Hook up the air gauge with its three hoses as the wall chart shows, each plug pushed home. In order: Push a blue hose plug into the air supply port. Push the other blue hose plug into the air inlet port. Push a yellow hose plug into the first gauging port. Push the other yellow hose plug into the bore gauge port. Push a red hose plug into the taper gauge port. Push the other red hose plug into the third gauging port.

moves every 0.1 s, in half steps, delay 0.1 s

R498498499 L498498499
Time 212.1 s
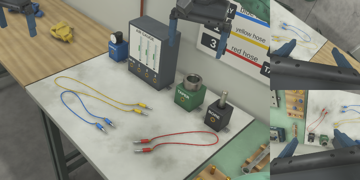C540 R540594403500600500411500546110e589558287 L413610454500600500411500546110e289574454

L508500496504504498500
L522502494509510494500
L546506491518518489500
L573510488526528482500
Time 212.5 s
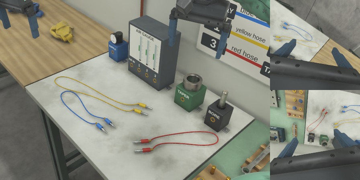C540 R540594403500600500411500546110e589558287 L419611453504600507415500552110e292574455

L592514483532536476500e553506526
L603516481533540472500e553510526
R498496496 L607516479532540466500e550518524
L608514477531542464500e547530524
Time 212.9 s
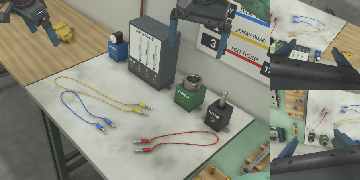C540 R540594403500600500411500546110e589558287 L440614450528593525432500574110e302575460

L609514473528544461500e544542525
L609512473525542459500e541546522
L603510474521540458500
L598510474518538459500
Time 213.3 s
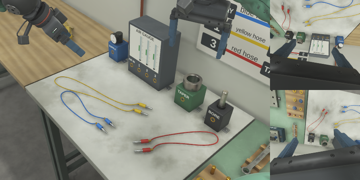C540 R540594403500600500411500546110e589558287 L464617445560575528458500591110e310584465

L578506478513532465500
L555504483508522476500
L528500488503512485500
hold
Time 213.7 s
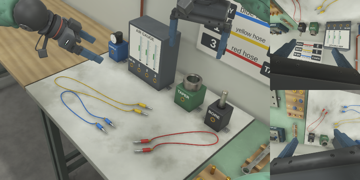C540 R540594403500600500411500546110e589558287 L477619441576561521474500597110e315593467

L498496499
hold
hold
R497498500
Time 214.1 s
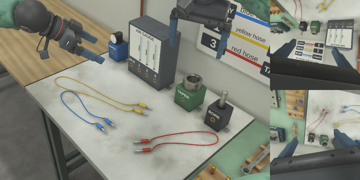C540 R540594403500600500411500546110e589558287 L477619441577560520475500597110e315593467

hold
L494496498
L494496498
hold
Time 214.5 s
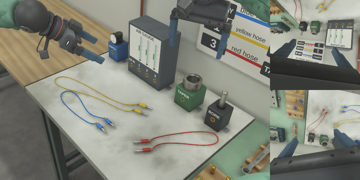C540 R540594403500600500411500546110e589558287 L477619441577560520475500597110e314593467

hold
L498500499500502500500
L498512499499510502500e498500499
L497530500498518506460
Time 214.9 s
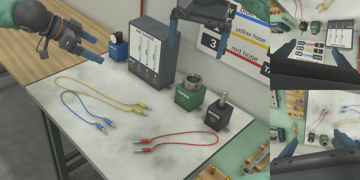C540 R540594403500600500411500546110e589558287 L477620441577561518477500597110e314593467

L497558500499532514460
L498580499499546522460
L499596502500554524460
L498602503502556524460
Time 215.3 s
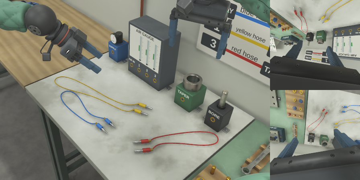C540 R540594403500600500411500546110e589558287 L477636442570571495507500600070e315595467

L495608504506560526460
L495604504508560526500e560536516
L494602505512560524500e571534514
L495604506515560523500e574536514
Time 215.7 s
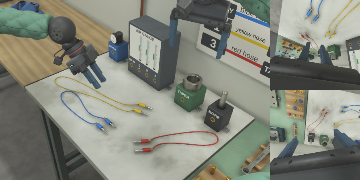C540 R540594403500600500411500546110e589558287 L476659443548584473549500587030e325602470

L498600503514554518500e576538511
L501592498512546514500e566534508
L503572492510530507500
L505546489505516504500
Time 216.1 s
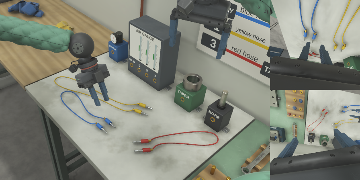C540 R540594403500600500411500546110e589557287 L477679443529590467575500566030e337608472

L501520491502506501500
hold
L497494500501500498500
hold
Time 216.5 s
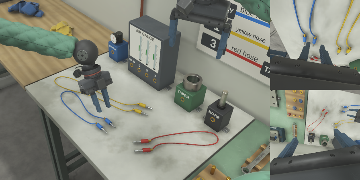C540 R540594403500600500411500546110e589557287 L478682442527590467577500564030e338610472

L498498499
L501508496
L504520491
L508534486
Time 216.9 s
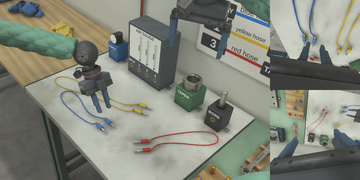C540 R540594403500600500411500546110e589557287 L479684441527590467577500564030e339611472

L510544483e532522501
L509540481e527522500
L507524487502500501500
L502510494
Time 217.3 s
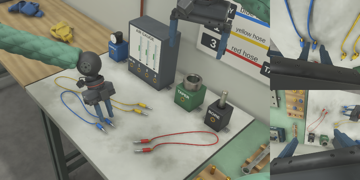C540 R540594403500600500411500546110e589558287 L481692438527591468577500564030e343615472

hold
hold
L496496499500500500470
hold
hold
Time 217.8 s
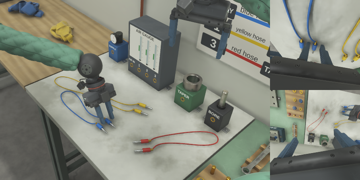C540 R540594403500600500411500546110e589558287 L481693438527591468577500564021e344615472

hold
hold
L498498499
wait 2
L498480503500494500500
L497460510500488500500
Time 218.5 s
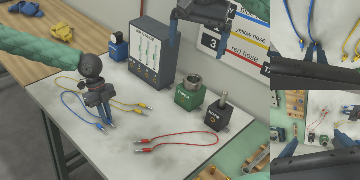C540 R540594403500600500411500546110e589558287 L481693438527591468577500564012e343614472

L494434525501478498500
L491418543500468500500e474460501
L487426569498458499500e468460499
L482450593498450499500e461474496
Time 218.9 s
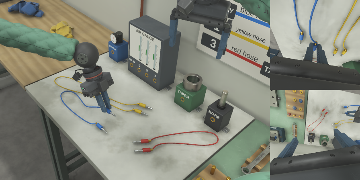C540 R540594403500600500411500546110e589558287 L480679446533591474563500578012e336606472

L478478608500448500500e464488496
L477492617500446500500e471492496
L478504615500448500500
L479498618503448500500
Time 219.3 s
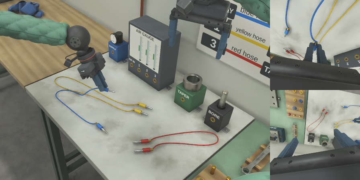C540 R540594403500600500411500546110e589558287 L476675469541590487529501596012e328603471

L477500617501448498500
L477500614500448500500e496498499
L474500614500448500500e504496501
L476498618502446501500e513498502
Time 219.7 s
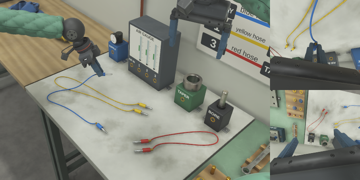C540 R540594403500600500411500546110e589558287 L471676494542591503490501600012e324602470

L475504616502448501500e519500504
L481506612503448500500
L495518602501450498500
L513526588500456500500
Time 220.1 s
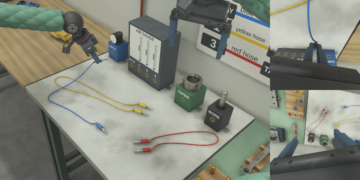C540 R540594403500600500411500546110e589558287 L466677519538591519453501588012e328602471

L521532560502468501500e572518510
L521526532502480501500
L513512509
hold
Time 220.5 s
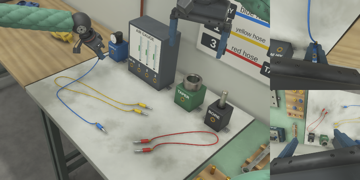C540 R540594403500600500411500546110e589557287 L470684531532591527435501576012e336604472

L500496497501500498500
hold
hold
L498498499
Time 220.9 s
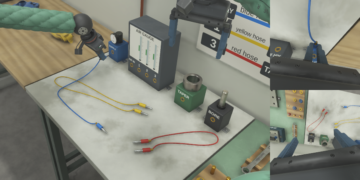C540 R540594403500600500411500546110e589557287 L471684531533590527435500576012e337604472

hold
L498496503
L496496512499500502500
L499496519
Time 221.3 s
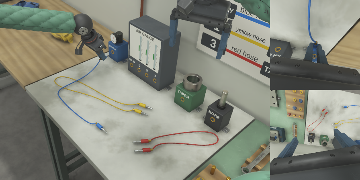C540 R540594403500600500411500546110e589557287 L471684532533591527435500576012e337604472

L501496518
L504496515
L506496512
L510496510
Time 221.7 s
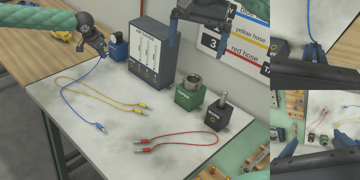C540 R540594403500600500411500546110e589557287 L472684536532591527435500576012e340605472

L513496509
L513496512
L515498513
L517498515
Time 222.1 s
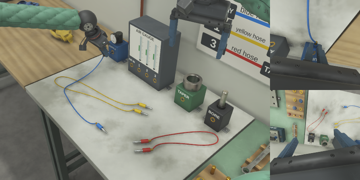C540 R540594403500600500411500546110e589557287 L475684538532591526435500576012e344606473

L520498517e546508501
L520498517
L522496521
L524496522505500496500
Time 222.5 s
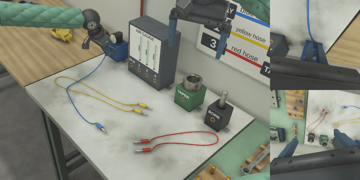C540 R540594402500600500411500546110e589558287 L477684540530592525436500577012e349606473

L520496520
L517496515
hold
hold
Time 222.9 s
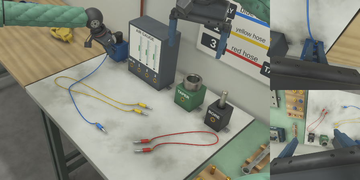C540 R540594403500600500411500546110e589558288 L479684541529592525436500577012e351606473

hold
L504496505
L494496495
L492496494
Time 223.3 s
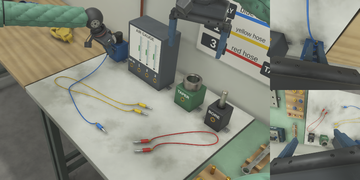C540 R540594403500600500411500546110e589558287 L479684542530592526436500577012e350606473

hold
hold
hold
L498496496498500499518
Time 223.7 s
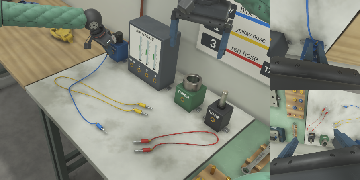C540 R541594403500600500411500546110e589558287 L479684541531591527436499577012e348605473

hold
L497496498
L496494499
L494484495500504500500
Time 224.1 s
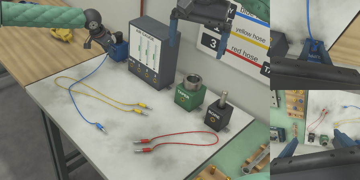C540 R540594403500600500411500546110e589558287 L478683541532591527436500576030e348606473

L487468488500510500500
L479450468501520498500e476486500
L475440442501530498500e460480498
L479452413500538500500e458488497
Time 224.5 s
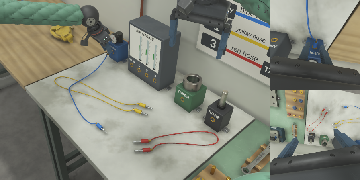C540 R540594403500600500411500546110e589558287 L476676536535591524444500583030e340601472

L485478395499544502500e464504496
L491494387498546499500e472514497
L493500386498546499500e475516497
L493502386500546500500e482520497
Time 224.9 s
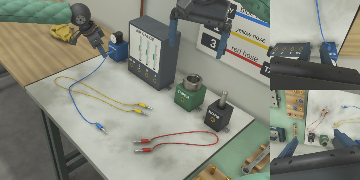C540 R540594403500600500411500546110e589558287 L473672514540591512473500596030e330601471

L490502384500546500500e487520498
L491504383497546500500e491514499
L488506380497546500500e491516499
L489502383498546499500e498520499
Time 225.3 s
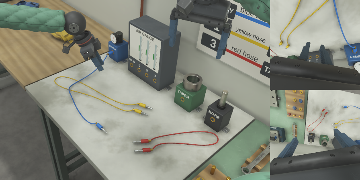C540 R540594403500600500411500546110e589559287 L472673490542591497507500600030e325603470

L490502384498546499500e507518500
L490502384500546500500e509516501
L487508385499546502500e510518503
L487502385497546500500e518518503
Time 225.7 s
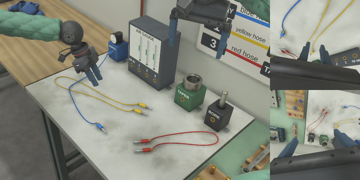C540 R540595403500600500411500546110e589558287 L470674465539591484540499592030e324605470

L491502387498546499500e522516504
L493514394500544500500e528520506
L495524408500540500500e535522506
L501530441499528502500
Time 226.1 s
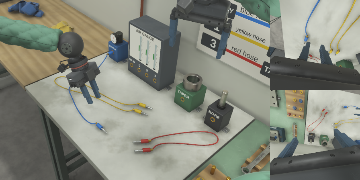C540 R540594403500600500411500546110e589558287 L469677442531591472567500574030e328607471

L505528466497518500500
L503518490498508499500
hold
hold
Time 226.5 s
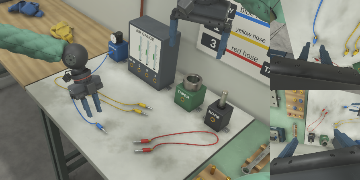C540 R540594403500600500411500546110e589558287 L470682436528591468575500566030e331610471

L497496498
hold
hold
hold
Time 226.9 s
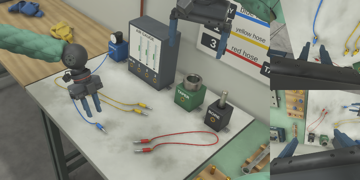C540 R540594403500600500411500546110e589558287 L470682436528591468575500566030e331610471

L498496499
hold
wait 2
L501508496500502500500
L504520491500504500500
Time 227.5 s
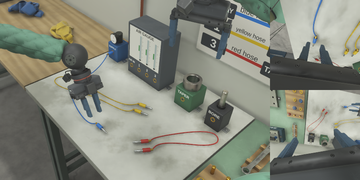C540 R540594403500600500411500546110e589558287 L470682436528591468575500566030e332611471

L511538485
L513548482500504500500e533526502
L510542483
L505528489
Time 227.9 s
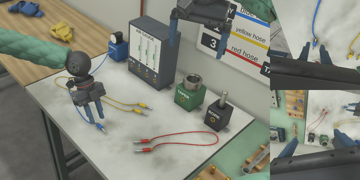C540 R540594403500600500411500546110e589558287 L473691433526591467577501563030e337615471

L502512494
L498502496
hold
L497498498500500500470
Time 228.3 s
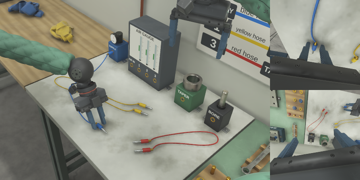C540 R540594403500600500411500546110e589558287 L474693432527591467577500563030e337616471

L498498499
hold
hold
hold
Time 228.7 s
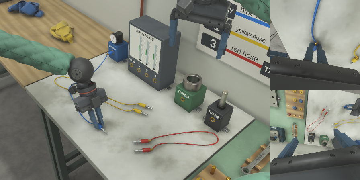C540 R540594403500600500411500546110e589558287 L474693432526591467577501563012e338616471

hold
L498480503501494498500
L500460510501488498500
L505434524501478498500
L508418540500468500500e492462501
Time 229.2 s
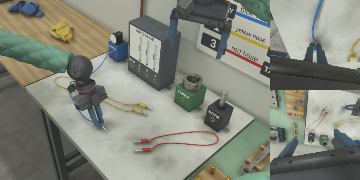C540 R540594403500600500411500546110e589558287 L474688433529591469573500568012e335613471

L513428564500454500500e492460501
L518450585500442500500e494468501
L521474597500438500500
L522488602501438498500
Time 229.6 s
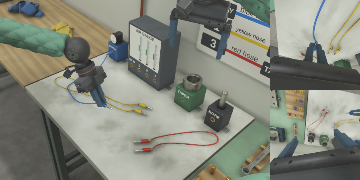C540 R540594403500600500411500546110e589558287 L478675448538591481544500590012e332605472

L520500606501436498500
L518500607501436498500e520496502
L518500605500436500500e529492504
L518500605502436501500
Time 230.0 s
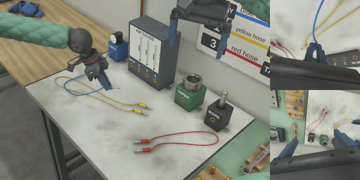C540 R540594403500600500411500546110e589558287 L482675471543590500499500600012e334603472

L518504605502436501500
L522506602501438498500
L528518594501444498500e564512504
L531528580503452500500
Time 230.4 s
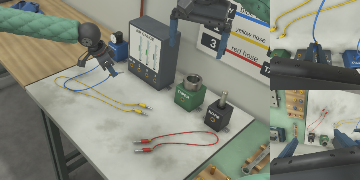C540 R540594403500600500411500546110e589558287 L487677494538591519454501589012e343604473

L531528552502466501500
L523526526502480501500
L510512510
L500504500501498498500
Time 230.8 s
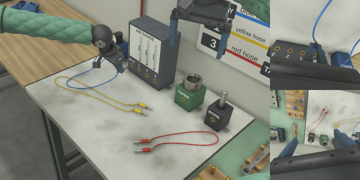C540 R541594403500600500411500546110e589558287 L493683504532591528436500577012e352606473

hold
hold
hold
L500500510
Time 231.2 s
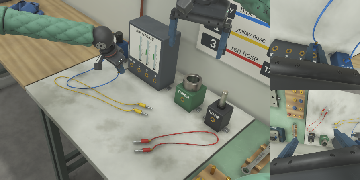C540 R540594403500600500411500546110e589558287 L493683504533590528435500576012e352607473

L500500520499502502500
L502500521
L505498516
L508496513
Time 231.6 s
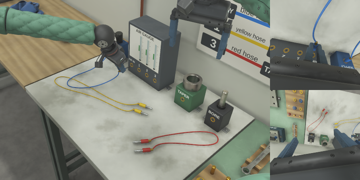C540 R540594403500600500411500546110e589558287 L494684508532591527436500577012e353608473

L510494510
L513496509e531506498
L513496512e531504498
L515496513e534510497
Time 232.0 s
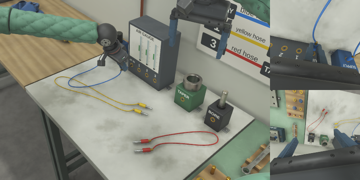C540 R540594403500600500411500546110e589557287 L496684511532591527436500577012e357607473

L517498515e534514497
L518496516e537510497
L520496517
L521494518
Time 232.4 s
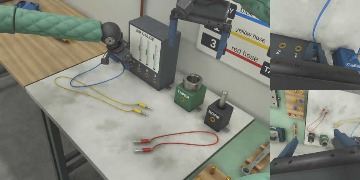C540 R540594403500600500411500546110e589558287 L499684513531591526436500577012e361608473

L522496521
L520496517
L517496515
hold
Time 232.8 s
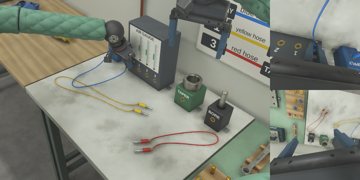C540 R540594403500600500411500546110e589558288 L501684515530592525436500577012e364608472

hold
hold
hold
L504494505
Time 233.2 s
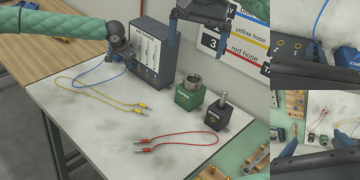C540 R540594403500600500411500546110e589558288 L502684515530592525436500577012e365608472

L495492496
L494492495
hold
hold
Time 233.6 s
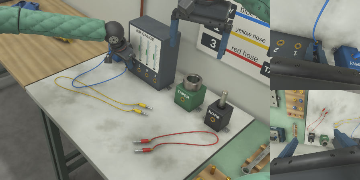C540 R541595403500600500411500546110e589558287 L502684515531591527436500577012e363608473

hold
L498492496501500498519
L500492497
hold
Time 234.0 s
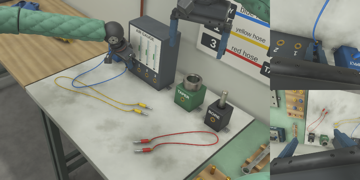C540 R540594403500600500411500546110e589558287 L502684515532591527436500577020e362608473

L496494499
L491484496498504499500
L488468486498508499500e497492500
L484448464500522500500e486480502
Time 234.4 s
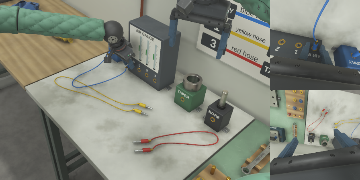C540 R540594403500600500411500546110e589558287 L501682515533591526437500578031e360607473

L485442439500538500500e479484502
L494460416500552500500e484502501
L509478403500560500500e500510500
L515502395499566502500e513524499
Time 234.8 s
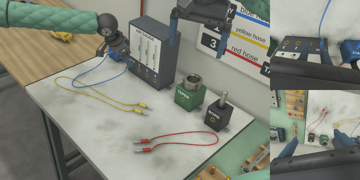C540 R540594402500600500411500546110e589558287 L500673501539591516463500593031e354604473

L519502392498568499500e516526499
L516506396498566499500e521530498
L516510396498566499500e534532497
L516516403500562500500
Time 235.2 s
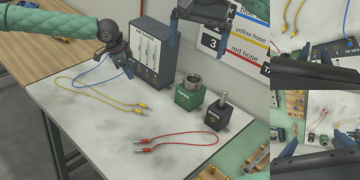C540 R540594403500600500411500546110e589558287 L504674478542591495512500599031e356608473

L518524414500556500500
L516530445500538500500
L512530474498518499500
L504518491498506499500
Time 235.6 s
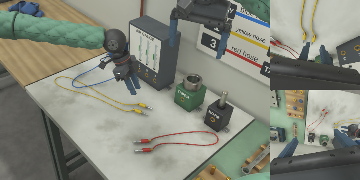C540 R540594403500600500411500546110e589558287 L509680463538591481545500589031e362614472

L500504497500502500500
hold
hold
L502508497
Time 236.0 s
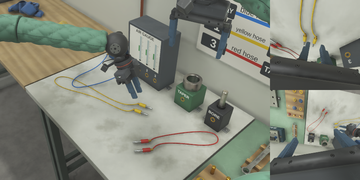C540 R540594403500600500411500546110e589558287 L509682463537591480546500589031e363614472

L509520494500502500500
L514536491e532526494
L518544489500502500500e533528492
L515540489e533530492
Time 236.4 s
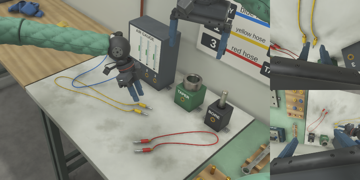C540 R540594403500600500411500546110e589558287 L512688462537591480547500588031e367618471

L510528493e527526493
L502510497e518516496
hold
hold
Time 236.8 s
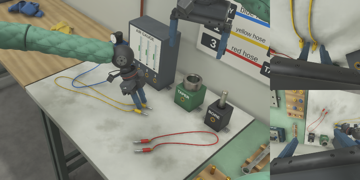C540 R540594403500600500411500546110e589558287 L514693460537591480548500588031e369620471

L498496499500500500469
hold
hold
hold
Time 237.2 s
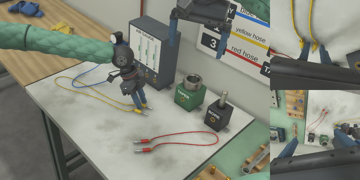C540 R540594403500600500411500546110e589558287 L514693460537591480548500588013e369620471

hold
hold
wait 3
L496482502501496498500
L494462505501492498500
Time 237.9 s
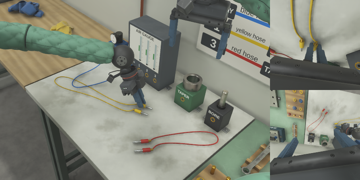C540 R540594403500600500411500546110e589558287 L514693460537591480548500588011e369619471

L487436515500480500500
L481420526500468500500e481460506
L471430540498452499500e475454507
L463450555498438499500
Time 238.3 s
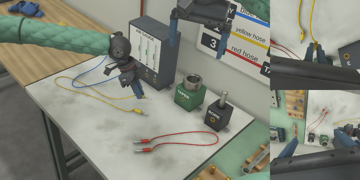C540 R540594403500600500411500546110e589557287 L512679465540591487530500595012e362610472

L457476563500432500500
L453490568500428500500
L455504569500428500500e484492501
L459510569500428500500e497496500
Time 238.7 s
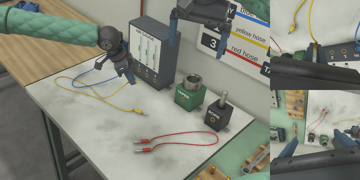C540 R540594403500600500411500546110e589558287 L503676478542591508480501598012e354605473

L479520566500434500500e516512499
L497530562500444500500e538520498
L510532544500464500500
L514526525500482500500
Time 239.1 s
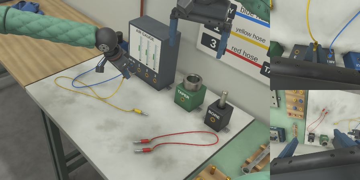C540 R540594403500600500411500546110e589558287 L500681492534591525440501580012e357607473

L509510511
hold
hold
hold
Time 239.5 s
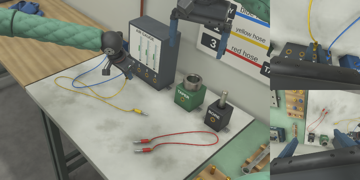C540 R540594403500600500411500546110e589558287 L501684495533591527436501577012e359608473

hold
hold
L499498512502500501500
L499496522
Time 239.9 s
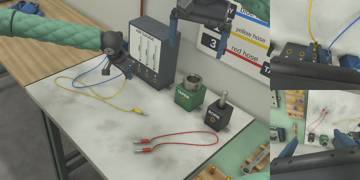C540 R540594403500600500411500546110e589558287 L501684495533591527436501577012e359608473

L502496521
L503496517
L506496512
L509496511
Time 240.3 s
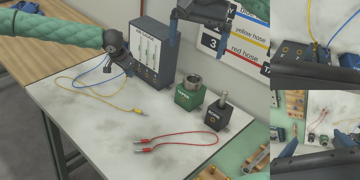C540 R540594403500600500411500546110e589558287 L502684499532591527436500577012e361608473

L512498511
L513498512
L516496512
L517496515e535504496
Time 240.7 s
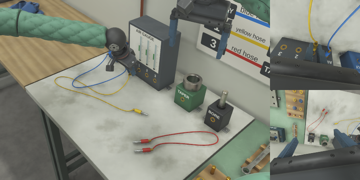C540 R540594403500600500411500546110e589558287 L506684502532591527436500577012e364609472

L518496516
L521496518
L521496518
L524498522
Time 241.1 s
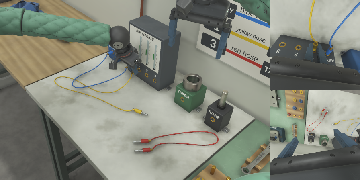C540 R540594402500600500411500546110e589558287 L508684504530592526436500577012e369608472

L524498522
L520498520
hold
hold
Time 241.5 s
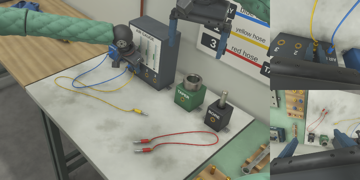C540 R540594403500600500411500546110e589558288 L510684506530592525436500577012e371609472

hold
L504496505
L496496499
L494496495
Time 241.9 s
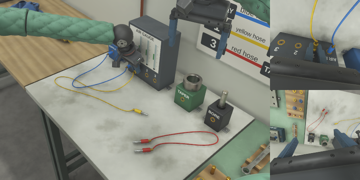C540 R541594403500600500411500546110e589558288 L510684506530592526436500577011e370609472

hold
hold
hold
L498496499501500498519
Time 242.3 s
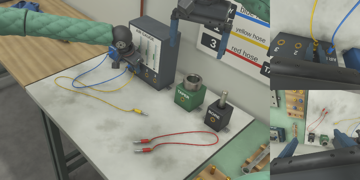C540 R541594403500600500411500546110e589558287 L510684506532591527436500577012e368609472

L498496499
hold
L498494499
L494482495500502500500
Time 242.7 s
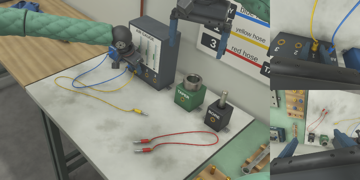C540 R540594403500600500411500546110e589558287 L510684505532591527436500577030e368609472

L487466488500508500500e494488501
L477450466500522500500e480480503
L475442442500536500500e468482504
L477456419500552500500e466496503
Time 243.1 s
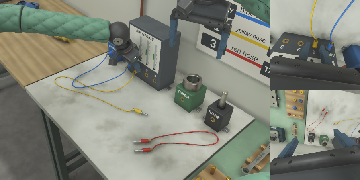C540 R540594403500600500411500546110e589557287 L507676501535591524445499583030e362603473

L483482404500564500500e474512501
L490496399498568499500e487514501
L492510395498568499500
L492508398500568500500
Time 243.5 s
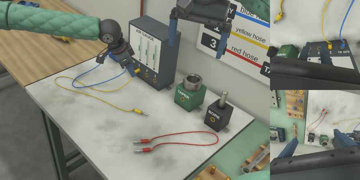C540 R540594402500600500411500546110e589558287 L504673480542591506487499599030e355605473

L490508399500568500500
L492520403498564499500e517534497
L497526419498556499500
L506530445499538502500
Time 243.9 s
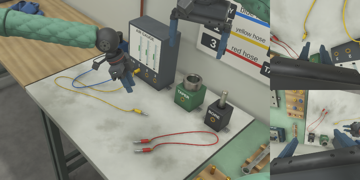C540 R540594403500600500411500546110e589557287 L503677460540591486535499594030e356610473

L507532473499520502500
L505518489500508500500
hold
hold
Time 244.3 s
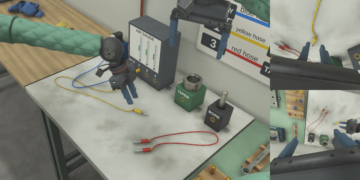C540 R541594403500600500411500546110e589558287 L505682454537591480548500588030e359614472

hold
hold
hold
L502508497
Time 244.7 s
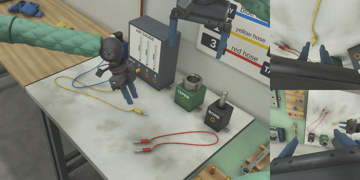C540 R540594403500600500411500546110e589558287 L505682454537591480548499588030e359614472

L506520495498500499500
L511536491
L515544489e534526495
L514540488e534522495
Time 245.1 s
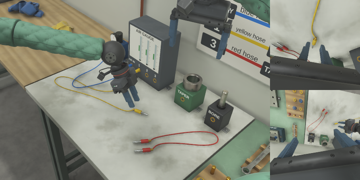C540 R540594403500600500411500546110e589558287 L507688453537590480548500588030e363618472

L510524490500500500500e526522494
L502510494
hold
L497496500
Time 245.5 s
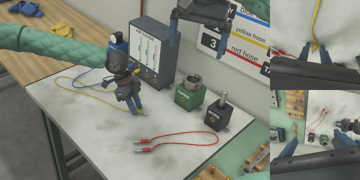C540 R540594403500600500411500546110e589558287 L510693452537591479548500588030e365619471

L497498500500500500469
hold
hold
hold
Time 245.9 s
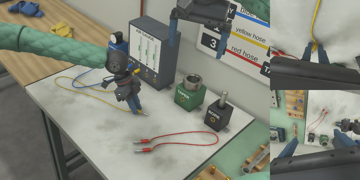C540 R540594403500600500411500546110e589558287 L509693452537591479548500588012e365619471

hold
hold
L500482497501498498500
L505462494501492498500
L514438488500484500500
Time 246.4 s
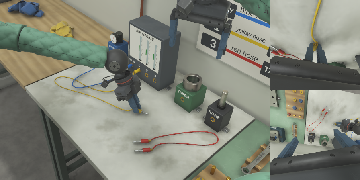C540 R540594403500600500411500546110e589558287 L510690451538590481545500589012e365618472

L524422478500478500500e532462501
L543426462500468500500e551456498
L562444449500458500500
L575468438500454500500
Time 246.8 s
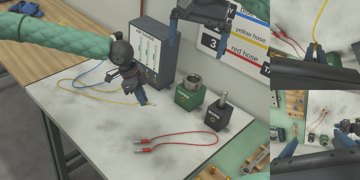C540 R540594403500600500411500546110e589558287 L520676444541591490523500597012e374608471

L576490436500452500500
L578498433501450498500e606496473
L574498435501452498500e611496467
L577498432500452500500e619504458
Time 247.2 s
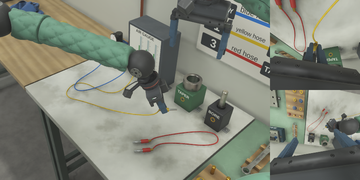C540 R540594403500600500411500546110e589558288 L537675431542591505488500599012e395605466

L575500434500452500500e616508453
L577500435501450498500
L578504440501450498500
L574518462500454500500
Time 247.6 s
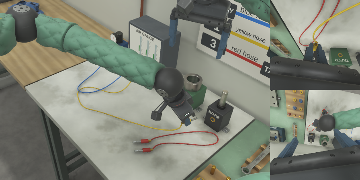C540 R540594403500600500411500546110e589557288 L554677417537591520453499588012e419606456

L565530488498462499500e586532443
L547530507500474497500e561528457
L525520516501486498500
L507512510
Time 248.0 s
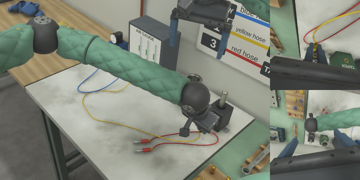C540 R540594403500600500411500546110e588557288 L565683418532591527436500577012e431610448

hold
L497496500
hold
hold
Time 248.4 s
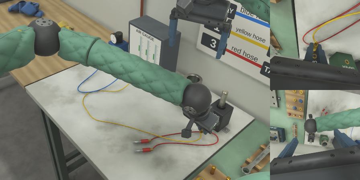C540 R540594403500600500411500546110e589557288 L566684418532591527436500577012e431611448

hold
hold
L494496501
hold
hold
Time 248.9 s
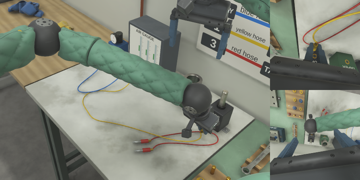C540 R540594403500600500411500546110e589557288 L565684418532591527436500577012e431611448

hold
L499498509
L499498519500498500500
L500498520
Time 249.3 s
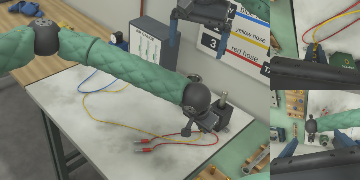C540 R540594403500600500411500546110e589557288 L566684420532591527436500577012e430611448

L504498515
L507498510
L510496510
L512496511
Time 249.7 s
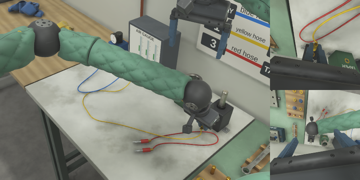C540 R540594403500600500411500546110e589557288 L568684423532591527435500576012e431612448

L513496512
L515496513e515506486
L517496515e519506484
L517494515501500498500
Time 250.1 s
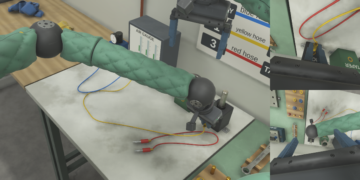C540 R540594403500600500411500546110e589557288 L571684426532591527435500576011e433612446

L520494517
L520494517
L520496520
L520496517
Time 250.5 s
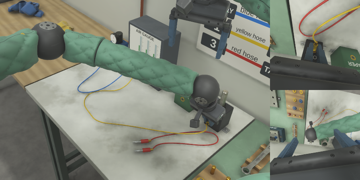C540 R540594403500600500411500546110e588557288 L574684429531591527435500576011e435612444

L517496515
hold
hold
L515494513
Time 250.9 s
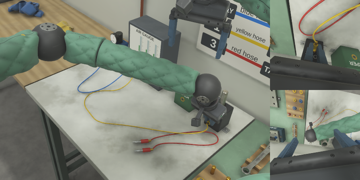C540 R540594403500600500411500546110e589558288 L574684429530592526435499576012e436613444

hold
L513494512
L502494504
L494494495
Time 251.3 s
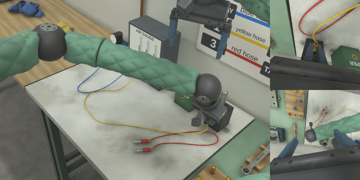C540 R540594403500600500411500546110e589558288 L574684429530592526435499576012e436613444

L492494494
hold
hold
L494494495500500500519
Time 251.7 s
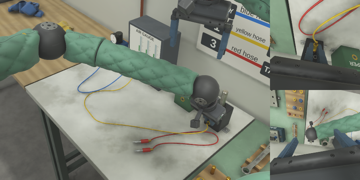C540 R541594403500600500411500546110e589557288 L574684429533590528435500576012e435613445

L495494496
hold
L497492498500502500500
L490482493500510500500e500494500
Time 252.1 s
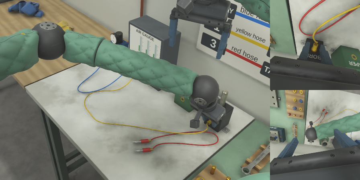C540 R540594402500600500411500546110e588557288 L574684428533590528436500577031e434612445

L483468485500520500500
L470456476500538500500
L459454465498558499500
L452460468500572500500e444500536
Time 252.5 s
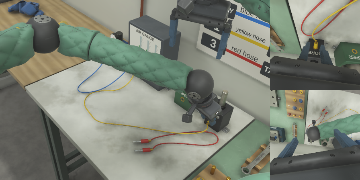C540 R540594403500600500411500546110e588557288 L568676424539590518459500591031e426608451

L453474473500578500500e454506529
L461482479500582500500
L466490483499582502500
L468496486499582502500
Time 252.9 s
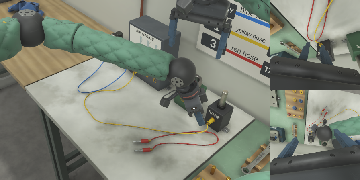C540 R540594403500600500411500546110e589557288 L560672419542591494516499599031e416609457

L468498489500582500500
L465498490498582499500e493538500
L461498489500580500500
L452500485500582500500
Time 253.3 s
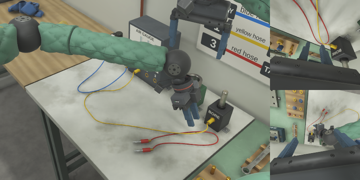C540 R540594403500600500411500546110e589558288 L553673417530591471569500572031e412616459

L446500478500580500500
L440502477500582500500e511522491
L440500477500580500500e514512491
L439498478500582500500e518510489
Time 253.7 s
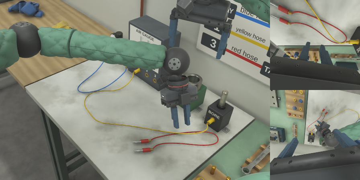C540 R540594403500600500411500546110e589557288 L541674412509591459598500521031e412619458

L441500482500582500500e522510486
L448500487500580500500e529504484
L451502492502582501500e536498481
L458500499502582501500e540494479
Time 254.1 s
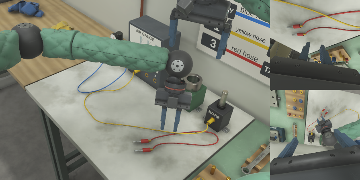C540 R540594403500600500411500546110e589557288 L531674409484591461593500462031e415619457

L465502507500582500500e540492479
L470506510500580500500e537492480
L473508513500580500500e533482482
L475512514500578500500e537456483
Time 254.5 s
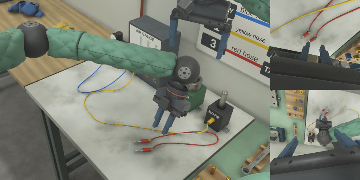C540 R540594403500600500411500546110e589557288 L524676411465591477555500416031e421616454

L478518516500572500500e531456485
L482522511501554498500
L486524505500536500500
L490514503500518500500
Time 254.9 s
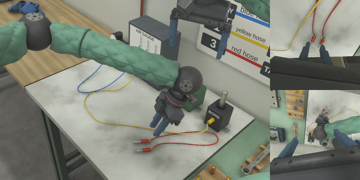C540 R540594403500600500411500546110e589557288 L521681414458591493516500401031e423610453

hold
hold
hold
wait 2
L497498498
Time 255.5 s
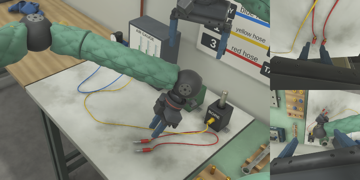C540 R540594403500600500411500546110e589557288 L520682414458591494514500401031e423610453

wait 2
L498496499
hold
L497498498
L491506499
L486518499500502500500
L477534501
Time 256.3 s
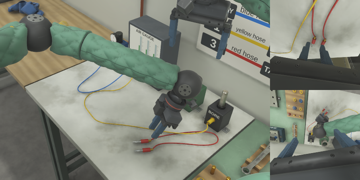C540 R540594403500600500411500546110e589557288 L520683414458591494514500401031e423611453

L473544500e494526501
L477540498
L485524497
L490510497
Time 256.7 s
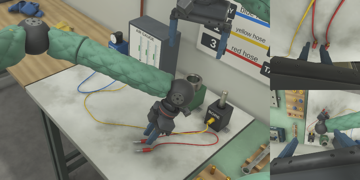C540 R540594403500600500411500546110e589557288 L516692414458591494513500401031e420615454

hold
L497498500
L498498499500502500469
hold
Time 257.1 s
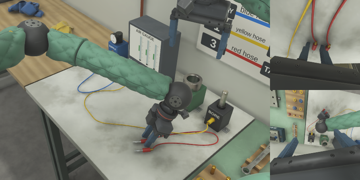C540 R540594403500600500411500546110e589557288 L515693414458591494513500401031e420615454

hold
L497496500
hold
hold
hold
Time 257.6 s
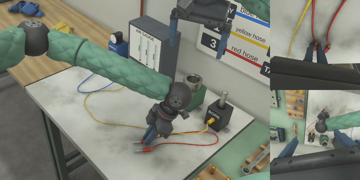C540 R540594403500600500411500546110e589557288 L515693414458591495512500401012e420615454

L498482499501488498500
L502464501503474500500
L505446504500458500500
L506436505500442500500e490492507
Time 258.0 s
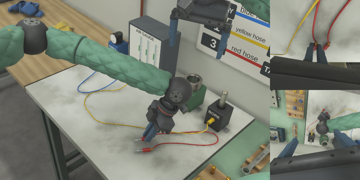C540 R540594403500600500411500546110e589557288 L516687414460591488529501404012e418614456

L510442507500428500500e479494512
L513458509500420500500e476504512
L516472512498420499500e471514513
L518478513498418499500e467510515
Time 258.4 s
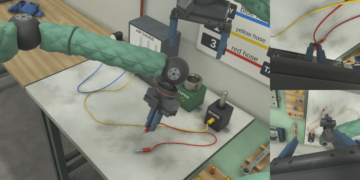C540 R540594403500600500411500546110e589557288 L519678416472591469576501435012e411613460

L518484513500418500500
L518486516500420500500
L518488516501420498500e466514513
L517494517501420498500e466508513
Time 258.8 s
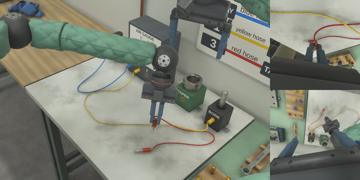C540 R540594403500600500411500546110e589557288 L523675420495591458599500489012e401614463

L519496519501418498500e469500512
L519498521498418499500e469496512
L520496524498418499500
L520498524500420500500
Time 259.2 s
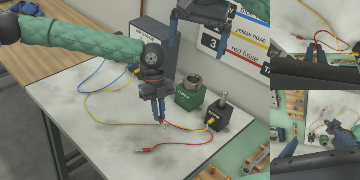C540 R540594403500600500411500546110e589558288 L528675424520591463588500548012e393611467

L518498526501420498500
L517500525501420498500e499476502
L516500526500418500500e506470499
L517498527500418500500e514470498
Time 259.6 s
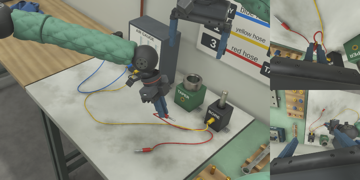C540 R540594403500600500411500546110e589557287 L532676430537591481547500588012e390605468

Re501514513 L516504529500418500500e522478494
L515506531500418500500e531486491
Re502498511 L517502535500418500500e539488487
L516510532500420500500e549502484
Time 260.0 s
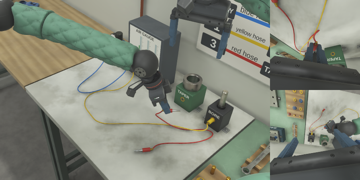C540 R540594403500600500411500546110e589558288 L536677437542591505489500599012e394599467

L520514534501422498500e553510482
L521520532501428498500e559518481
L519522529500446500500e552524479
L518518520500464500500e543522482
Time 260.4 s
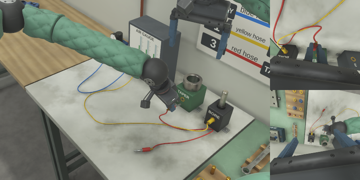C540 R540594403500600500411500546110e589558288 L541682444534591525442500581012e404601463

L507508510501482498500
hold
hold
hold
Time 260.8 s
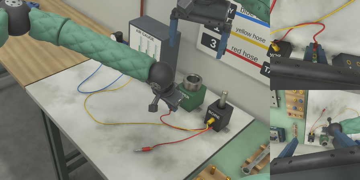C540 R540594403500600500411500546110e589558288 L542683446532590528435500576011e406601462

L497498510
L499498522
L501498523
L503498517499500502500
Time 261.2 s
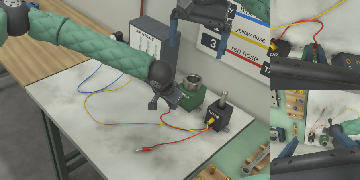C540 R540594403500600500411500546110e589558288 L543684449532590528435500576011e405602463

L506496512
L509496509
L510496510
L513496512
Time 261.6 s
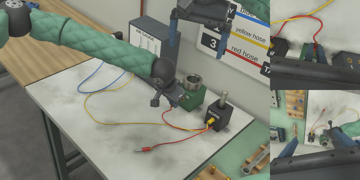C540 R540594403500600500411500546110e589558288 L545684452532591527435500576011e407603462

L515496513
L518498513
L518496516501500498500e527508487
L521496518
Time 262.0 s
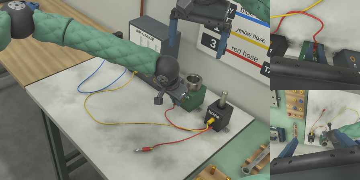C540 R540594403500600500411500546110e589558288 L548684454531591527435500576011e409603461

L520496520
L525498523
L527498524
L523498519
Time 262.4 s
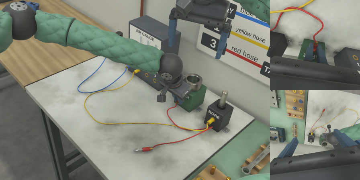C540 R540594402500600500411500546110e589558288 L550684456530592526435499576011e412604459

hold
hold
hold
L504496505
L495496496
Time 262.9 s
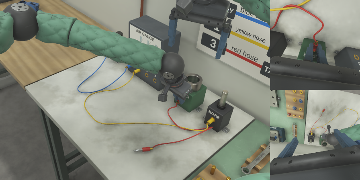C540 R540594403500600500411500546110e589558288 L550684456529592526435499576012e412604459

L494496495
hold
hold
hold
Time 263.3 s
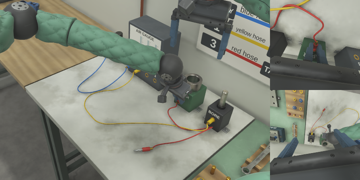C540 R541594403500600500411500546110e589558288 L550684456531591527435499576012e411604460

L497496498501502498518
L498496499
hold
L497494498
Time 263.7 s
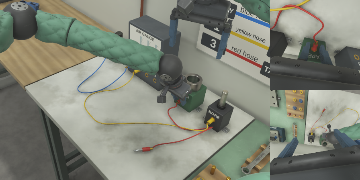C540 R540594403500600500411500546110e589558288 L550684456532591527436499577030e410604460

L490484493498508499500
Re500504510 L483470485500518500500e489492505
L476458472500536500500e476484512
L471452459500552500500e465488517
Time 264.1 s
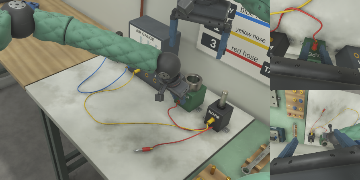C540 R540594403500600500411500546110e589558288 L548680454534591524443500582030e406600462

L468460455500564500500e463502517
L472470453498572499500e468514514
L480484453497576500500e479524509
L486490458499576502500e493530503
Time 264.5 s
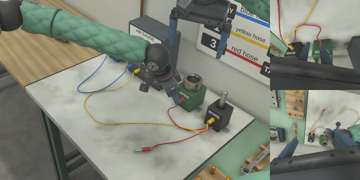C540 R540594403500600500411500546110e589558288 L543673445542591505489500599030e397600466

L489492460500576500500
L489496460498574499500
L486500458498578499500
L484500461500576500500e525542489
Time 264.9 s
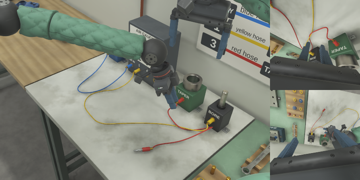C540 R541594403500600500411500546110e589558288 L541672436538591481543501590030e396608466

L482500460500576500500e532534486
L479498458500576500500e533532485
L473502456500576500500e535536483
L471500454500574500500e539528481
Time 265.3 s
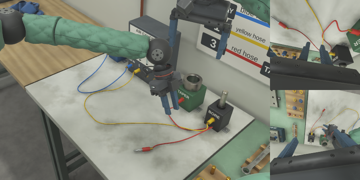C540 R540594403500600500411500546110e589558288 L537673427522591464585501553030e400613464

L468500455500576500500e541520481
L467500457500576500500e545518478
L469500458500574500500e545510478
L472500460498574499500e549504476
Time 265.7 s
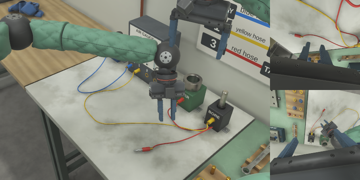C540 R540594403500600500411500546110e589558288 L531674418499591458600501500030e407615461

L474500464500578500500
L480500470500576500500
L483502473500574500500e557500470
L483504475500574500500e554494470
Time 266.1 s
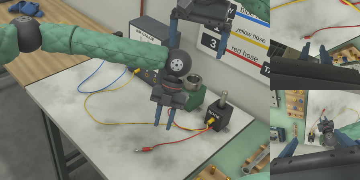C540 R540594403500600500411500546110e589558288 L527675411477590464584500447030e417614456

L485504477500576500500e552496469
L485508479500576500500e550498469
L483514483500572500500e538496475
L481518486500566500500e532498479
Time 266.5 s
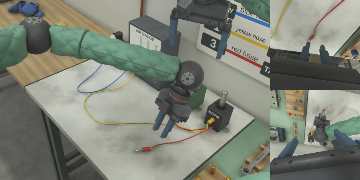C540 R540594403500600500411500546110e589557288 L524677406462590481543500410030e425612452

L480522493500548500500
L487520498500530500500
L490514500500516500500
hold
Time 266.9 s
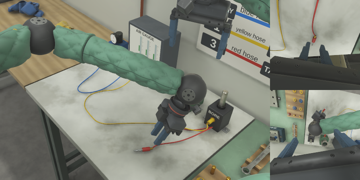C540 R540594403500600500411500546110e589558288 L521682405457590494512500401030e427612451

hold
hold
L492506497501498498500
L487520498
L478536499501498498500
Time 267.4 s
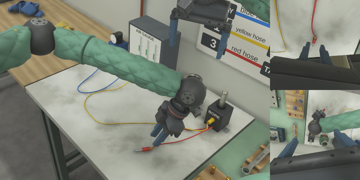C540 R540594403500600500411500546110e589558288 L520683405458591495512500401030e426613451

L474544498
L475540497498498499500e492528501
L482526497
L491512499
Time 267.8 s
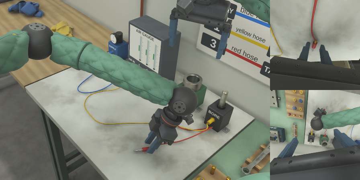C540 R540594403500600500411500546110e589557288 L516692405458591494513500401030e422618453

hold
hold
L498496499500500500470
hold
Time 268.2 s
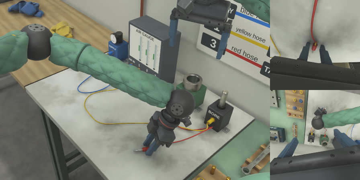C540 R540594403500600500411500546110e589557288 L516693405458591494514500401030e422618453

hold
hold
hold
hold
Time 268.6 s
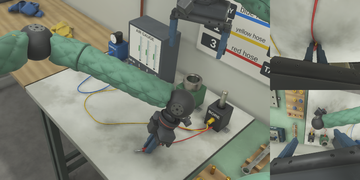C540 R540594403500600500411500546110e589557288 L516693405458591494514500401012e422618453

L496482502501490498500
L496466505503478500500
L495446511500462500500
L495434516500448500500e473486517
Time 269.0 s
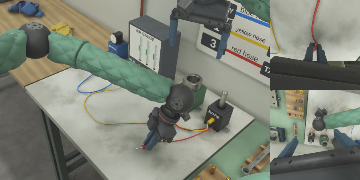C540 R540594403500600500411500546110e589557288 L515687406460591488529501404012e419617455

L496436526500438500500e465484521
L495448531500430500500e459496522
L496464536500424500500e451508524
L497478538498426499500e449512522
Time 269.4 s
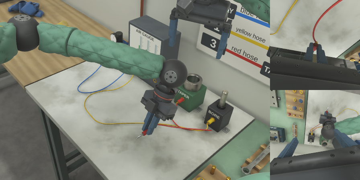C540 R540594403500600500411500546110e589557288 L515676412471591471572501431012e409614460

L497486542498426499500e448514521
L497492545500426500500e446516520
L497496545500426500500e447512518
L496498546500426500500e445512517
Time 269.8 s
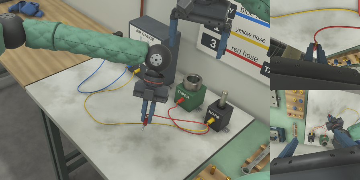C540 R540594403500600500411500546110e589558288 L515675422491591459598500479012e395615466

L498496548500426500500e444510516
L498500550500424500500e445508514
L498500553501424498500e451498514
L497496552501426498500
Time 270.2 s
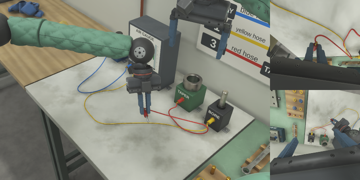C540 R540594403500600500411500546110e589558287 L515675433514591461594500534012e381614469

L496498554500424500500
L496498554500424500500e463492507
L496498556500424500500e468484506
L496498556501424498500e474482506
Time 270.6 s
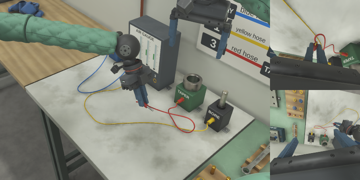C540 R540594403500600500411500546110e589558287 L514675445533591474561500579012e371611472

L494498555501426498500
L493498557500426500500
L492500559500424500500
L493502557500426500500e503490500
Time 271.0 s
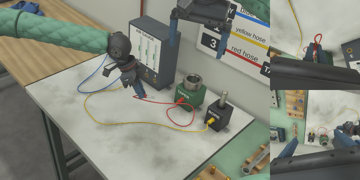C540 R540594403500600500411500546110e589558287 L513676457542591496511500599012e366607472

L496504556501424498500e514494498
L502510556501426498500e530498497
L508522553500428500500
L515526548500436500500
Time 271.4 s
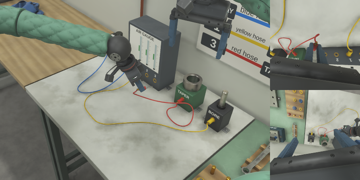C540 R540595402500600500411500546110e589559287 L514679469538591518458500591012e369606472

L519520536500450500500
L515518521500468500500
L506508509501484498500
hold
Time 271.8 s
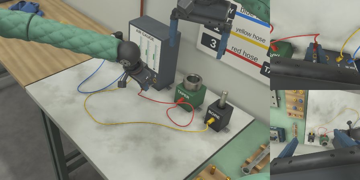C540 R541594403500600500411500546110e589558288 L517684475532591527436500576012e375608471

hold
hold
L499498509
L500500520499502502500
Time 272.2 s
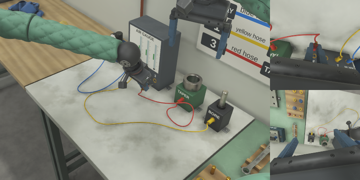C540 R540594403500600500411500546110e589558287 L517683476532590528435500576012e375608471

L502500521e515506496
L504498518e515502496
L506496512
L507498510
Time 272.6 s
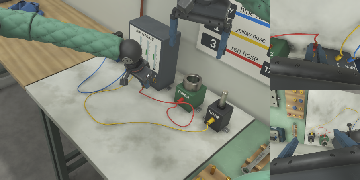C540 R540594403500600500411500546110e589558287 L519684480532591527436500577012e377608471

L512494511
L513496512
L515496513
L517498515
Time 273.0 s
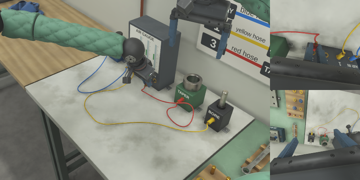C540 R540594403500600500411500546110e589558287 L522684483532591527436500577012e379609470

L519496514
L521498518
L520498517
L523498519
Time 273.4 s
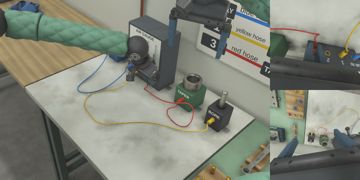C540 R540594402500600500411500546110e589558288 L524684485530592526436500577012e383609469

L523498519
L521498518
hold
hold
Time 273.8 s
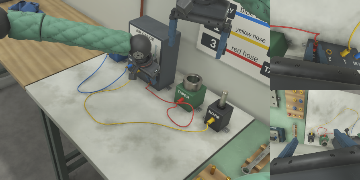C540 R540594403500600500411500546110e589558288 L526684486529592525436499577012e385610469

hold
L505496504e506502499
L495496496
L494496495
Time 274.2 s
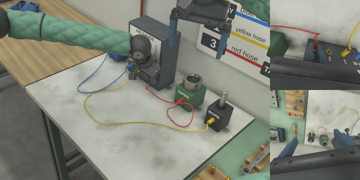C540 R541595403500600500411500546110e589558288 L526684486530592526436500577012e384609469

L495496494
hold
hold
L498496496501502498519
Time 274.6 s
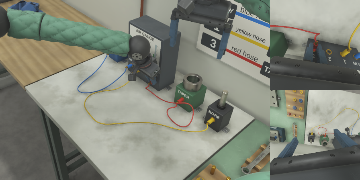C540 R541594403500600500411500546110e589558287 L526684486531591527436500577012e383609469

L500496497
hold
L498494496
L492482494
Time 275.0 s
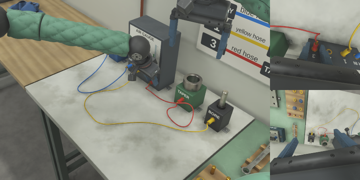C540 R540594403500600500411500546110e589558287 L526684486532591527436500577031e383609469

L485466489
L471442479
L456426465e470464508
L439424451e456462510
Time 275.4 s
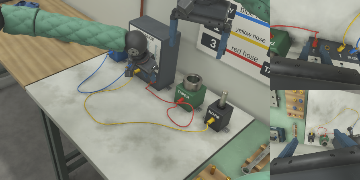C540 R540594403500600500411500546110e589558287 L520673482532591527436500577031e377603471

Re501504513 L429428438500500500540e447466508
L422436434499500502540e445472507
L421438432499500502540e444474506
L425446436498500499540e449472502
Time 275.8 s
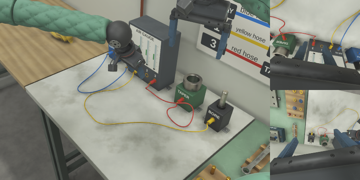C540 R540594403500600500411500546110e589557287 L505659468532591527436499577067e363594473

L427452440500500500540e452476502
L446464456499500502539e470492500
L467470471e486490499
L482490484
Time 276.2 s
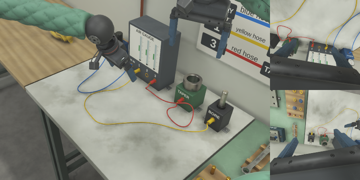C540 R540594403500600500411500546110e589558287 L494652458532591527436500577110e354589473

hold
hold
hold
hold
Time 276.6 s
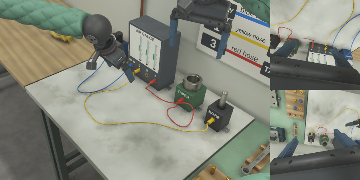C540 R540594403500600500411500546110e589558287 L493651458532591527436500577110e353589472

hold
hold
hold
hold
hold
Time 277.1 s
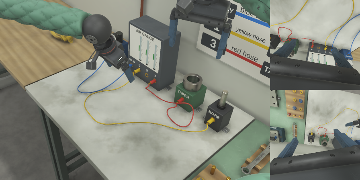C540 R540594403500600500411500546110e589558287 L493651458532591527436500577110e353589472

hold
hold
hold
hold
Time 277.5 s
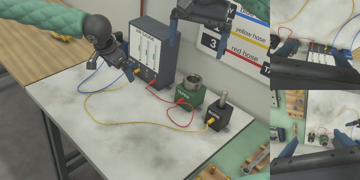C540 R540594403500600500411500546110e589558287 L493651458532591527436500577110e353589472

done
